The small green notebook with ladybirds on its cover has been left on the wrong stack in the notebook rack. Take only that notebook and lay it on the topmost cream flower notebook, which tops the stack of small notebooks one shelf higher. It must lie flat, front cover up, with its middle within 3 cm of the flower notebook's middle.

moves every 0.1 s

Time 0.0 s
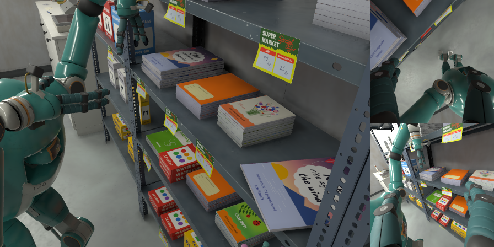C532 R438578412535514593592512464126t500425646i512574647m488574647e407639331 L455580503500600499469499405126t500575645i512426647m488426647e412558552

hold
R501503500 L501503500
R501510500e498508496 L501509500e506511501
R501518499500500501500e497515494 L502517500500500501500e509521502
R501524499e497520494 L501524500e507525502
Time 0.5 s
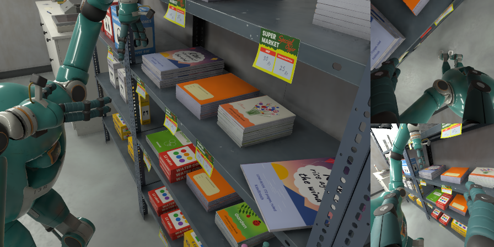C532 R439584412535514593592513463126t500425646i512574647m488574647e406642330 L456585503499600499469499405126t500575645i512426647m488426647e414563553

R501524500e497522495 L500525499e503523503
R500524500e497522496 L500525500e502522503
R499521500e499520496 L500521500e501520501
R500519500e500518497 L500518500e501520500
R500518500e501518497 L499518500e501520500
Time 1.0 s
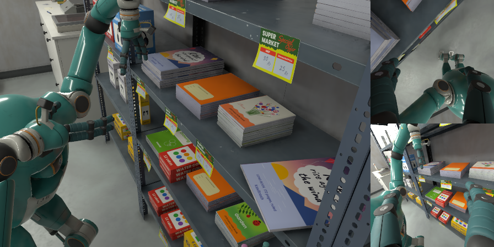C532 R439596412535514593592513464126t500425646i512574647m488574647e405653327 L456597502499600499469499405126t500575645i512426647m488426647e415575554

R499519500e500518497 L499519500e501520501
R499519501e500518496 L499520500e500520501
R499515501500500499500e501514496 L499516500500500499500e500519499
R499508500e502507496 L499508501e499514498
hold
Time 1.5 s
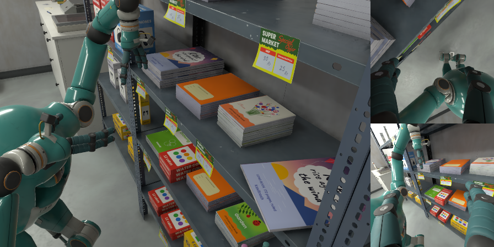C532 R438603412535514593592512463126t500425646i512574647m488574647e405661325 L455605503500600499469499405126t500575645i512426647m488426647e415585554

R499499500 L499500500
hold
hold
R501502500t500501500i500499500m500499500
R503504500t500509500i500491500m500491500
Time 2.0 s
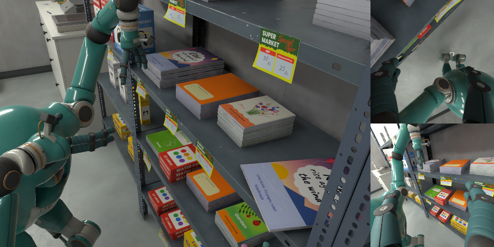C532 R438603412535514593592512463126t500426646i512573647m488573647e405661325 L455605503500600499469499405126t500575645i512426647m488426647e415585554

R504506499t500512500i500488500m500488500
R503505499t500511500i500489500m500489500
Rt500508499i500490499m500490499
Rt500507500i500489500m500489500
Rt500506500i500489500m500489500
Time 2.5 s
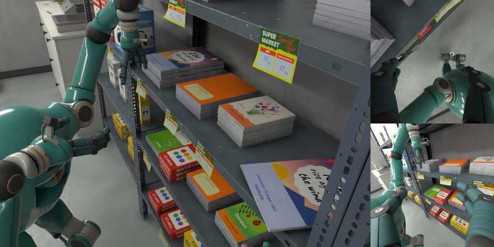C532 R439605412535514593592512464097t500441646i512555647m488555647e405663325 L455605503500600499469499405126t500575645i512426647m488426647e415585554

Rt500506500i500488500m500488500
Rt500507500i500489500m500489500
R500500501500499501500t500507500i500489500m500489500
R498499503501498502500t500508500i500488500m500488500
R495499506502496504500t500509500i500488500m500488500e499498499
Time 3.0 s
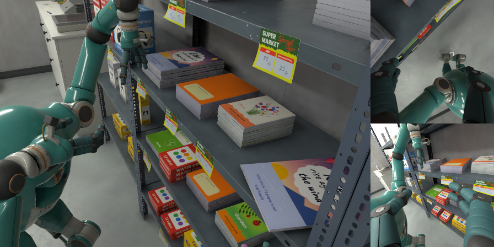C532 R438604413533514594593514466071t500451646i512539647m488539647e406662326 L455605503500600499469499405126t500575645i512426647m488426647e415585554

R492499509503494506500t500509500i500489500m500489500e498497498
R490498510504492509500t500509500i500495500m500495500e500496499
R489496512506491511500t500509500i500496500m500496500e501496500
R487494513506490513500t500512500e501495499
R486493513507488515500t500504499i500494499m500494499e501494499
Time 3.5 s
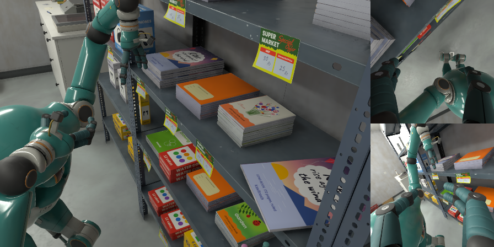C532 R432602419515509598592535483048t500465646i512530647m488530647e406660325 L455605503500600499469499405126t500575645i512426647m488426647e415585554

R486491512508488518500t500502500i500499500m500499500e500493499
R487488512509487522500t500504499i500497499m500497499e501494499
R489485511510487524500t500513497i500493498m500493498e501492499
R493483509511488527500t500501500i500501500m500501500e499491498
R497481507511488530500t500500501e499491498
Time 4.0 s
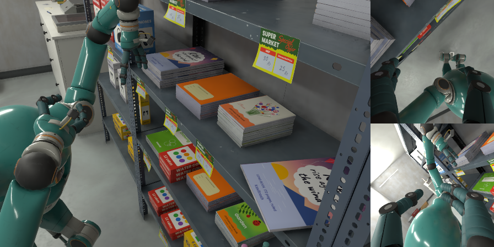C532 R426594425492491599568572512037t500472644i512526646m488526646e406655324 L455605503500600499469499405126t500575645i512426647m488426647e415585554

R503480506511489533500e500491499
R511479504512490535500e500491499
R519479502512492538500e499491498
R528482500511493541500e499491498
R536485499511494543500e498489498
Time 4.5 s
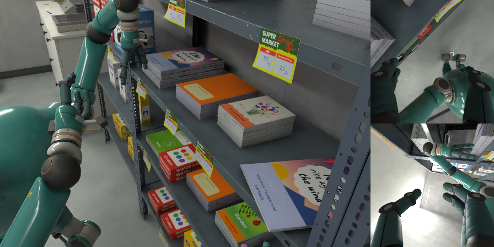C532 R436583426493463593504593537042t500470646i512529646m488529646e406650324 L455605503500600499469499405126t500575645i512426647m488426647e415585554

R544491498511496544500e497490497
R552499496511498546500e497489498
R558509494510500547500e496490497
R561518492510502548500e496489498
R562528490509503549500e496489498
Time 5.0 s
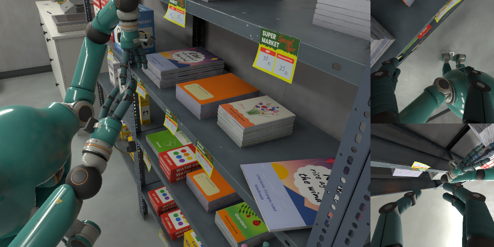C532 R467587422531454583435554554042t500470646i512529646m488529646e404644323 L455605503500600499469499405126t500575645i512426647m488426647e415585554

R561538488509504549500e496490498
R557548485509506548500e495492497
R550555483508507547500
R543562481508507547500
R534564480508508545500e495492498
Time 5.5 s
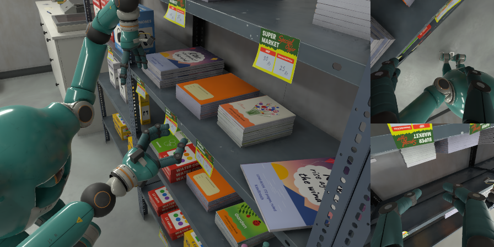C532 R493612414566481573425485564042t500470646i512529646m488529646e402639321 L455605503500600499469499405126t500575645i512426647m488426647e415585554

R526567479507508544500e495492498
R516566479507508542500e496492499
R508564479507508540500e495494498
R500560480507508538500e495493498
R494555481506508535500e496492499
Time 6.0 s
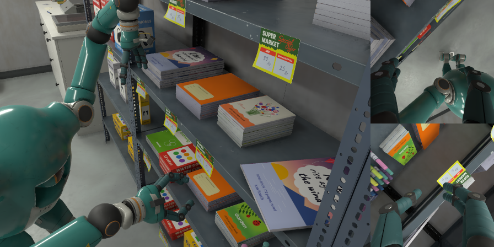C532 R500652401572531562474429565042t500470646i512529646m488529646e399636320 L455605503500600499469499405126t500575645i512426647m488426647e415585554

R490549483506508532500e495494498
R487544485506507530500e497495499
R485537487506506527500e496494498
R484532489505506523500e496496498
R485527491504505520500e497499498
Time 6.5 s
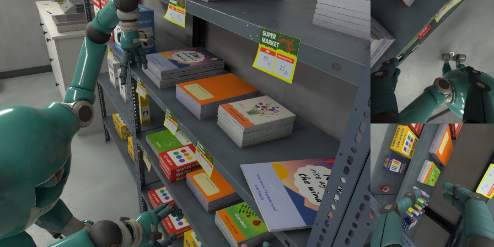C532 R492673394558556559520420557042t500470646i512529646m488529646e396633319 L455605503500600499469499405126t500575645i512426647m488426647e415585554

R487521493504504517500e498499498
R488516494504504514500e498497500
R490512496503503511500e499497500 Le500499502
R493508498502502508500e499498501
R497505499
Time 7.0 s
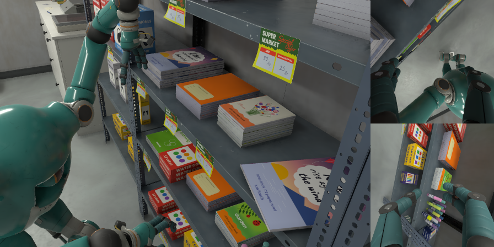C532 R486680392548564560540423550042t500470646i512529646m488529646e395632319 L455605503500600499469499405126t500575645i512426647m488426647e415585555

R499501499500500501500
hold
hold
hold
R511505506
R522509512
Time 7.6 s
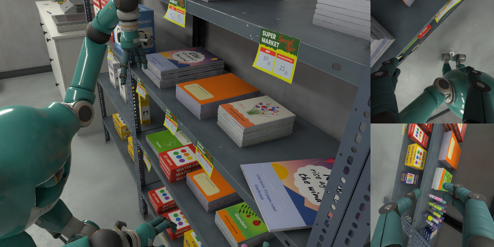C532 R488681392548564560540423550042t500470646i512529646m488529646e397633320 L455605503500600499469499405126t500575645i512426647m488426647e415585554

R531514518500500501500
R535515520
R538517524499501501500e538508525
R539518528498502501500
R539518532498503501500
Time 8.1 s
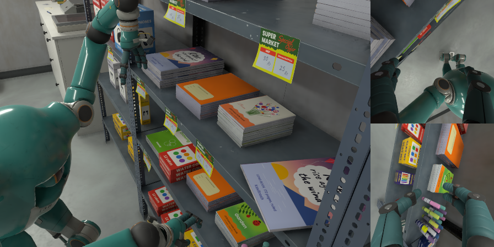C532 R504689402547566559542424551042t500470646i512529646m488529646e416638332 L455605502500600499469499405126t500575645i512426647m488426647e415585554

R538518532498504501500
R536517532497504502500
R534517532497504502500e532505543
R531516529497504501500e527505542
R528513525498503501500e521507539
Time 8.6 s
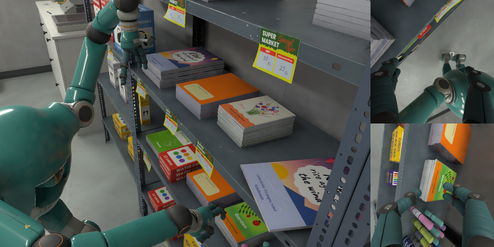C532 R525699420548570553548429552042t500470646i512529646m488529646e434643353 L455605503500600499469499405126t500575645i512426647m488426647e415585554

R522511520498503501500e517510534
R517509515e512508527 L500500500
R510505509499501500500
hold
hold
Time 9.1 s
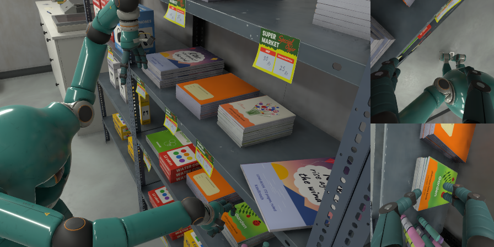C532 R533703427548572550550431552042t500470646i512529646m488529646e440646365 L455605503500600499469499405126t500575645i512426647m488426647e415585554

hold
R503505500
R505512501500501500500
R507519502
R508521503
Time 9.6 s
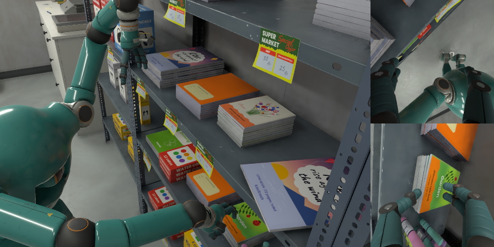C532 R535708427549572549550431551042t500470646i512529646m488529646e440650368 L455605503500600499469499405126t500575645i512426647m488426647e415585554

R506521502501501500500
R504519502
R502516501
R501512500
R500507500
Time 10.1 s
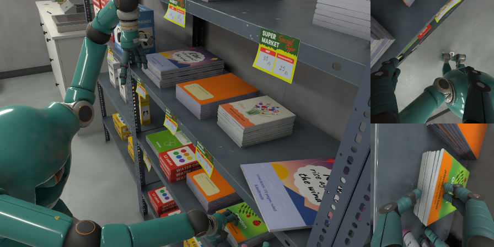C532 R537717428549571550551430550043t500470646i512529646m488529646e441657373 L455605503500600499469499405126t500575645i512426647m488426647e415585554

hold
R500503500
hold
hold
R499509500
R499515500
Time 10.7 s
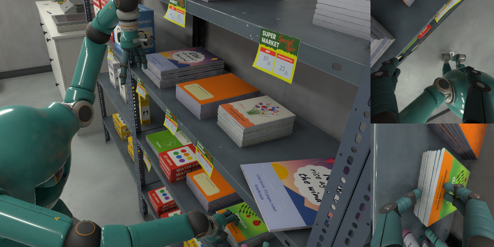C532 R537717428550571550550429550044t500470646i512531646m488531646e441658372 L455605503500600499469499405126t500575645i512426647m488426647e415585554

R496517498
R492518497i500496500m500496500
R489516496i500493500m500493500
R485514495i500489500m500488500e498495488
R483512495i500485499m500485499
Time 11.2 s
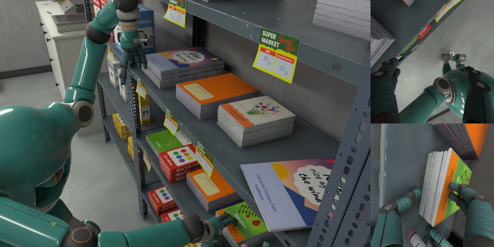C532 R534719427551569551549428549054t500470646i512541648m488541648e439658368 L455605503500600499469499405126t500575645i512426647m488426647e415585554

R484510494i500482498m500482498
R487506495i500480498m500480498
R490502496i500478497m500478497
R493503497i500479497m500479497
Ri500482496m500482496
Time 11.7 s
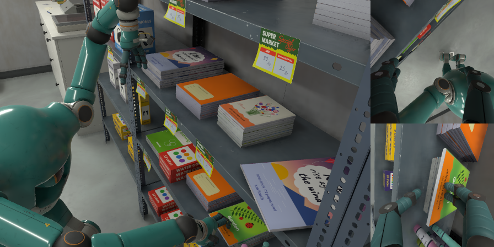C532 R530717425551570550549428549044t500470646i512530647m488530647e438654362 L455605503500600499469499405126t500575645i512426647m488426647e415585554

Ri500485496m500485496
hold
hold
R497509497
R498504498500500501500i500488497
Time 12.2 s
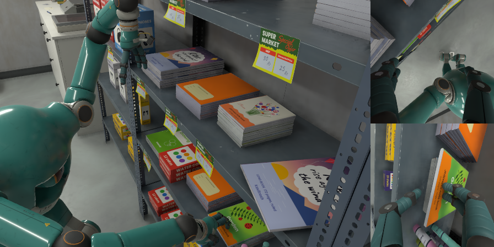C532 R530717425551570551549428549041t500470646i512527646m488527646e438654362 L455605503500600499469499405126t500575645i512426647m488426647e415585554

R500499499502501498500t500501500i500493499m500493499
R500499500505501495500t500505499i500498500m500497500
R499500500508500492500t500507498
R499500502511499490500m500501500
R500499503513499488500t500506499i500498500m500498500
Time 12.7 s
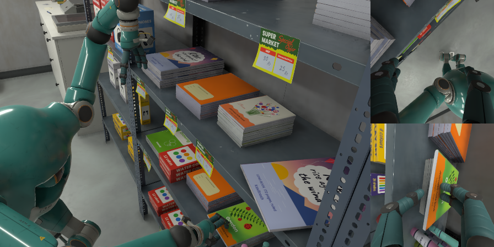C532 R530716426558557558541418540031t500475644i512523646m488523646e434660357 L455605503500600499469499405126t500575645i512426647m488426647e415585554

R502499504513500487500t500505500i500497500m500497500
R502499504513500487500t500500501i500499501m500499501
R502499503513500488500t500502501i500497501m500497501
R501499501512501488500t500502501i500497501m500497501
R501498500511501488500t500503501i500495500m500496500
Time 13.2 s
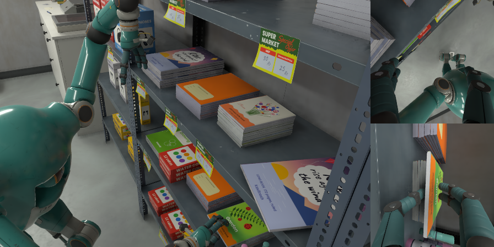C532 R531715428569526568519403518023t500480645i512520647m488519647e425685358 L455605503500600499469499405126t500575645i512426647m488426647e415585554

R500497500510500489500t500504500i500495500m500495500
R500498499508500492500t500504500i500495500m500495500
R499497499506500494500t500505500i500495500m500495500
R499497499504500496500t500499500i500495500m500495500
R500497500502500498500t500499500i500495500m500495500
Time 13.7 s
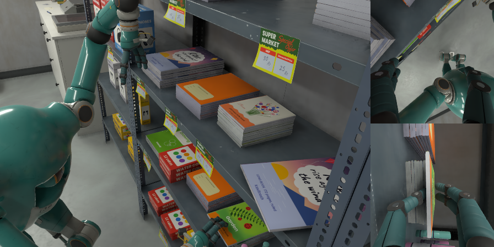C532 R531713428571509570507400506013t500483646i512513647m488513647e418699367 L455605503500600499469499405126t500575645i512426647m488426647e415585554

R500497500t500498500i500495500m500495500
R499497499501500499500i500495500m500495500
R499494499501500498500i500495500m500495500
R500489500i500495500m500495500
R500483501502500498500t500508497i500496498m500496498
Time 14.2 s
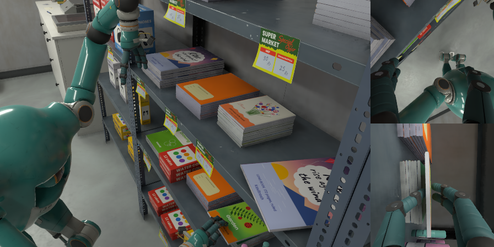C532 R531709428571507570505400505008t500481646i512506647m488506647e418699366 L455605503500600499469499405126t500575645i512426647m488426647e415585554

R500478500503500498500t500517493i500490494m500490494
R499473499503500498500t500526487i500484490m500484490e501493489
R498469499503500497500t500525486i500481489m500483490e502490486
R496467499503500497500t500524488i500480489e501491486
R494467499502499497500e500491486
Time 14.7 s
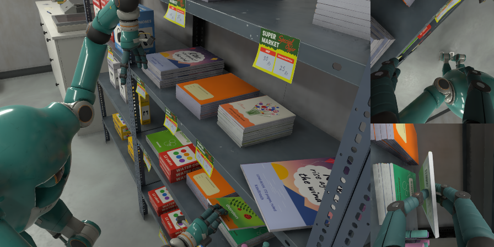C532 R529694427571500570500400499001t500487643i512506646m488504645e418695361 L455605503500600499469499405126t500575645i512426647m488426647e415585554

R493472498502498497500e499491486
R493478498e499493489
R496487499501499499500e499497494
hold
hold
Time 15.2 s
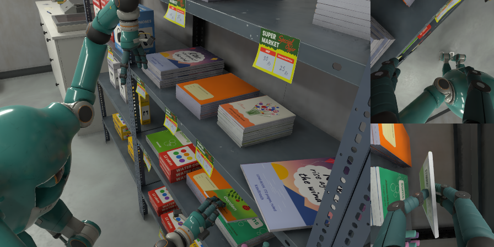C532 R527686427570497572498400498001t500487643i512506646m488504645e418692356 L455605503500600499469499405126t500575645i512426647m488426647e415585554

hold
R487494494499498501500
R473489487497496502500
R463485482495495503500
R458483481494494504500
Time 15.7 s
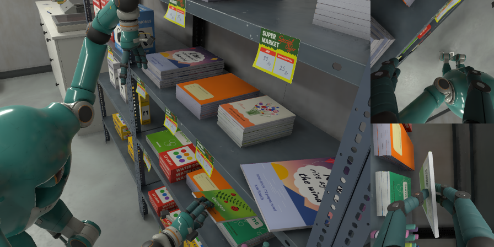C532 R515681421566504575502400503001t500487644i512506646m488504645e414686343 L455605503500600499469499405126t500575645i512426647m488426647e415585554

R454482480493493504500e475460453
R453482479493493504500
R453479479493492504500
R454477479494492504500
R457471480495493504500
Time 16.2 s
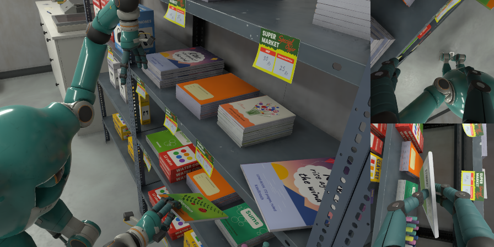C532 R490671410555518582509402516001t500487644i512506646m488504645e398666322 L455605503500600499469499405126t500575645i512426647m488426647e415585554

R460466482495494503500
R465460484496494502500t500522489i500479488m500482490e474465484
R470455486497495502500
R477450490499496501500
R483447493500497500500
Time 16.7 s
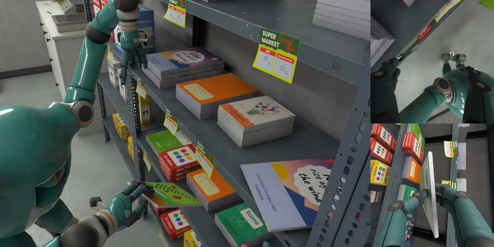C532 R474648403547525585512403522001t500487644i512506645m488504645e385648315 L455605503500600499469499405126t500575645i512426647m488426647e415585554

R490446495501498499500
R495444497502499499500e502478501
R497444499503499499500e505480502
R499444500503499498500e510483504
R501445501504500498500e513484505
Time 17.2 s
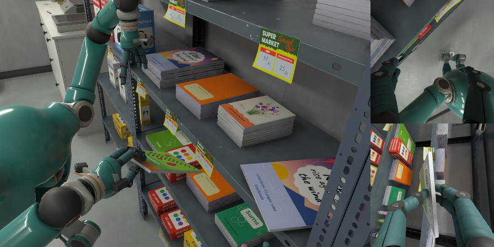C532 R472618402546521586509402519001t500487644i512506645m488504645e387637315 L455605503500600499469499405126t500575645i512426647m488426647e415585554

R504446503504501498500e516484508
R511449509504502497500e522484511
R519454516505503496500e529483515
R529466524506505496500
R536476530506506496500
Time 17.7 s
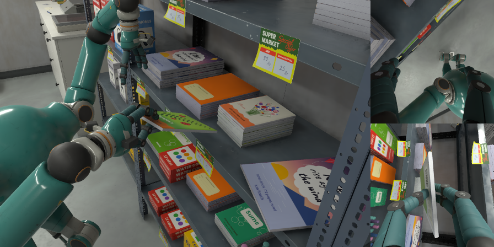C532 R482594410552511585505401510001t500487644i512506645m488504645e400629322 L455605503500600499469499405126t500575645i512426647m488426647e415585554

R540489534506507496500
R542498535506508495500e529490522
R542506535506508495500
R542509534506507496500
R543512534506507496500
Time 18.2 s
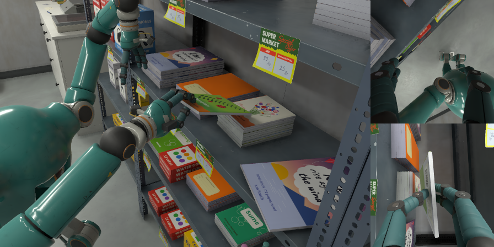C532 R505594429562499578499400500001t500487644i512506645m488504645e417624335 L455605503500600499469499405126t500575645i512426647m488426647e415585554

R542512533505507496500e521480529
R534510528504507497500e514476526
R527507522503505497500e515488524 Le500499500
R523507519503504498500e520513521
R523506516503504498500e523528521 Le502501501
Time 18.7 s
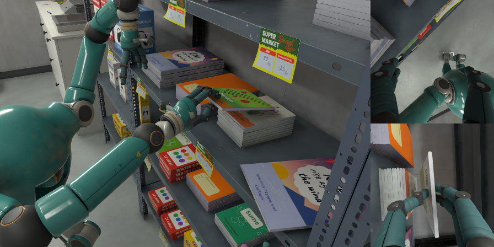C532 R521599442569491572494400494001t500487644i512506645m488504645e427619349 L455605503500600499469499405126t500575645i512426647m488426647e414584554

R518505510503503499500e519526517
R509501504e508513508
R502500501500501499500e503506502
hold
hold
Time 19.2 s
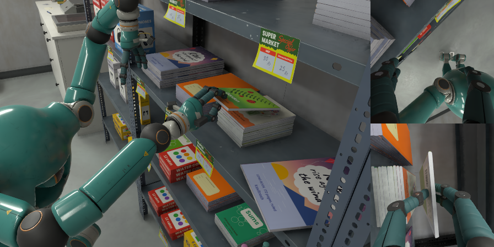C532 R524600444571490570492401493001t500487644i512506645m488504645e432626353 L455605503500600499469499405126t500575645i512426647m488426647e415585554

Rt500521490i500478487m500481489
R500503500500500501500
R502511500498500502500
R505518501497500503500
R506522501496500504500
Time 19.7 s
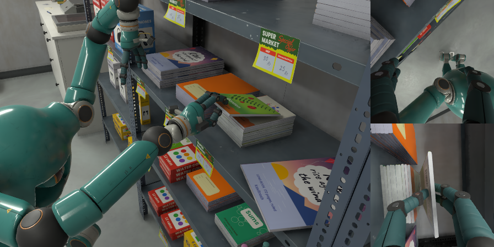C532 R525604444571493570495400495001t500486644i512505645m488504645e432626353 L455605503500600499469499405126t500575645i512426647m488426647e415585554

R506522502496500505500
R505519501496501504500
R504515502497500503500t500523489i500480489m500482490
R503511501498500502500
R501505500499500501500t500514494i500490495m500490495
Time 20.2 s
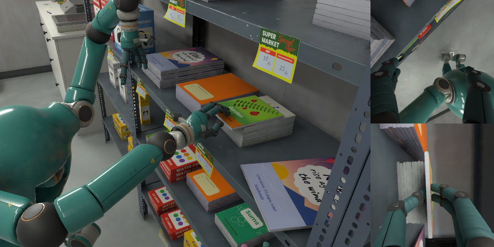C532 R528614445571502570502400501001t500485645i512503644m488503644e432623354 L455605503500600499469499405126t500575645i512426647m488426647e415585554

R500503500499500501500t500502499i500499500m500499500
R500501500t500499499i500502500m500501500
Rt500498500i500503500m500502500
hold
hold
R499501500t500497500i500503500m500503500
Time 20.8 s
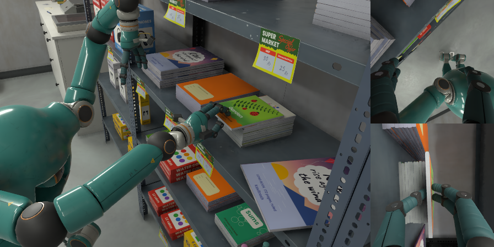C532 R528614445571503570502400502007t500483645i512507645m488506645e432623354 L455605503500600499469499405126t500575645i512426647m488426647e415585554

R495502498t500499500m500504500
R491502496t500501500
R486501494
R484498493m500500499
R485494493m500499500
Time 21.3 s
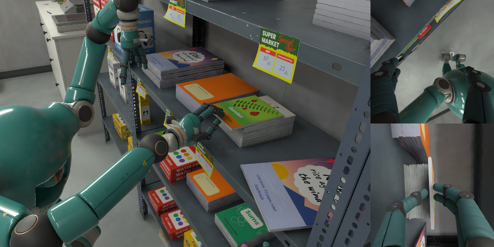C532 R522615443571503570503400502010t500483645i512509645m488510645e430627349 L455605503500600499469499405126t500575645i512426647m488426647e415585554

R489490496i500506501m500505501
R495489499t500499500i500507501m500507501
R502491501t500498500i500507501m500507501
R508495503t500498501i500505501m500505501
R512499505
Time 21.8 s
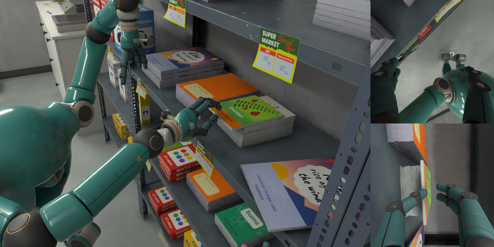C532 R520610442571503570503400502017t500482645i512516646m488516646e429623349 L455605503500600499469499405126t500575645i512426647m488426647e415585554

R514500507e505492512
R514500506
R512500505t500499500
R510500504e506503509
R508500503e506507507
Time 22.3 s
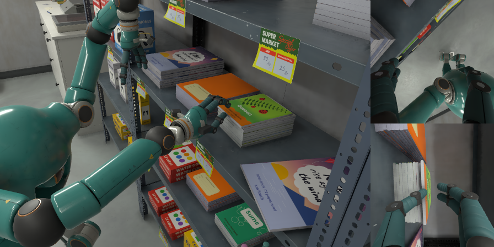C532 R528610445571503570502400502020t500481646i512518646m488517646e432621355 L455605503500600499469499405126t500575645i512426647m488426647e415585554

R505500502e503507503
hold
hold
hold
R490498496t500493500i500508500m500509500
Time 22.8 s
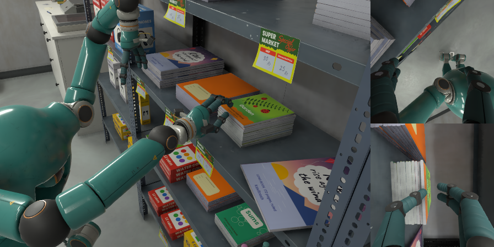C532 R528610445571503570503400502020t500481645i512518646m488517646e433623356 L455605503500600499469499405126t500575645i512426647m488426647e415585554

R479495490t500483500i500517500m500517500
R471493483499499500500t500478500i500522500m500522500
R470494478498497502500t500484500
R476495476496495503500t500491500m500510500
R483496477495493503500
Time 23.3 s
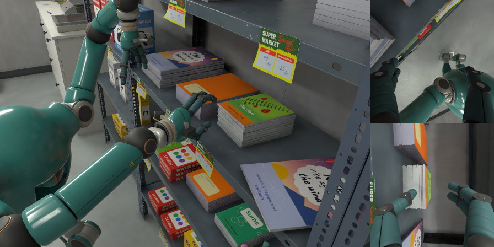C532 R515607435568508573505400506063t500459646i512539646m488539646e424620344 L455605503500600499469499405126t500575645i512426647m488426647e415585554

R486496478495492503500
R488497474495492504500
R487496467493490505500
R486495463492488505500
R488496466493488505500
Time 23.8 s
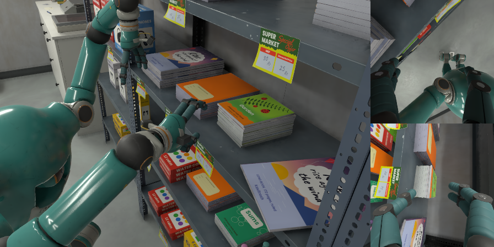C532 R507605419553522582511402519065t500459646i512540646m488540646e421628338 L455605503500600499469499405126t500575645i512426647m488426647e415585554

R490497471494489504500
R492497477495491504500
R494498484496494503500
R497499493
hold
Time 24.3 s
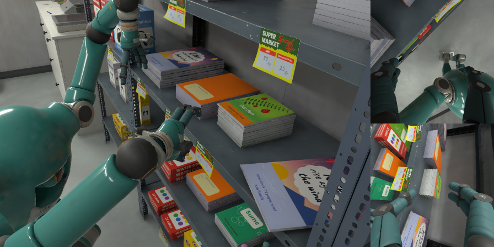C532 R504604410542529586513404526065t500459646i512540646m488540646e421627338 L455605503500600499469499405126t500575645i512426647m488426647e415585554

hold
hold
hold
hold
hold
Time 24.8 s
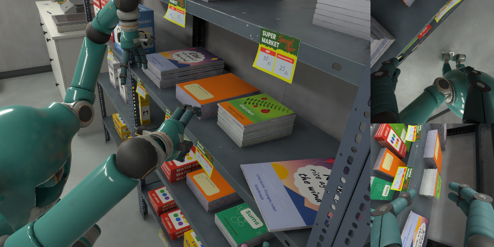C532 R504604410542529586513404526065t500459646i512540646m488540646e421627338 L455605503500600499469499405126t500575645i512426647m488426647e415585554

hold
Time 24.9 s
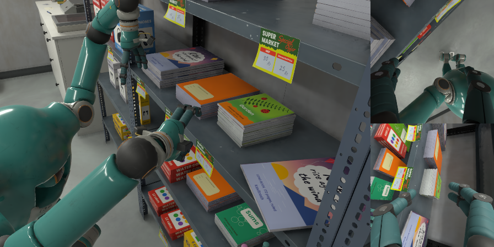C532 R504604410542529586513404526065t500459646i512540646m488540646e421627338 L455605503500600499469499405126t500575645i512426647m488426647e415585554

hold
hold
hold
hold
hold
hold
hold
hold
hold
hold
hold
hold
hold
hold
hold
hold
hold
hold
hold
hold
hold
R500500499
done
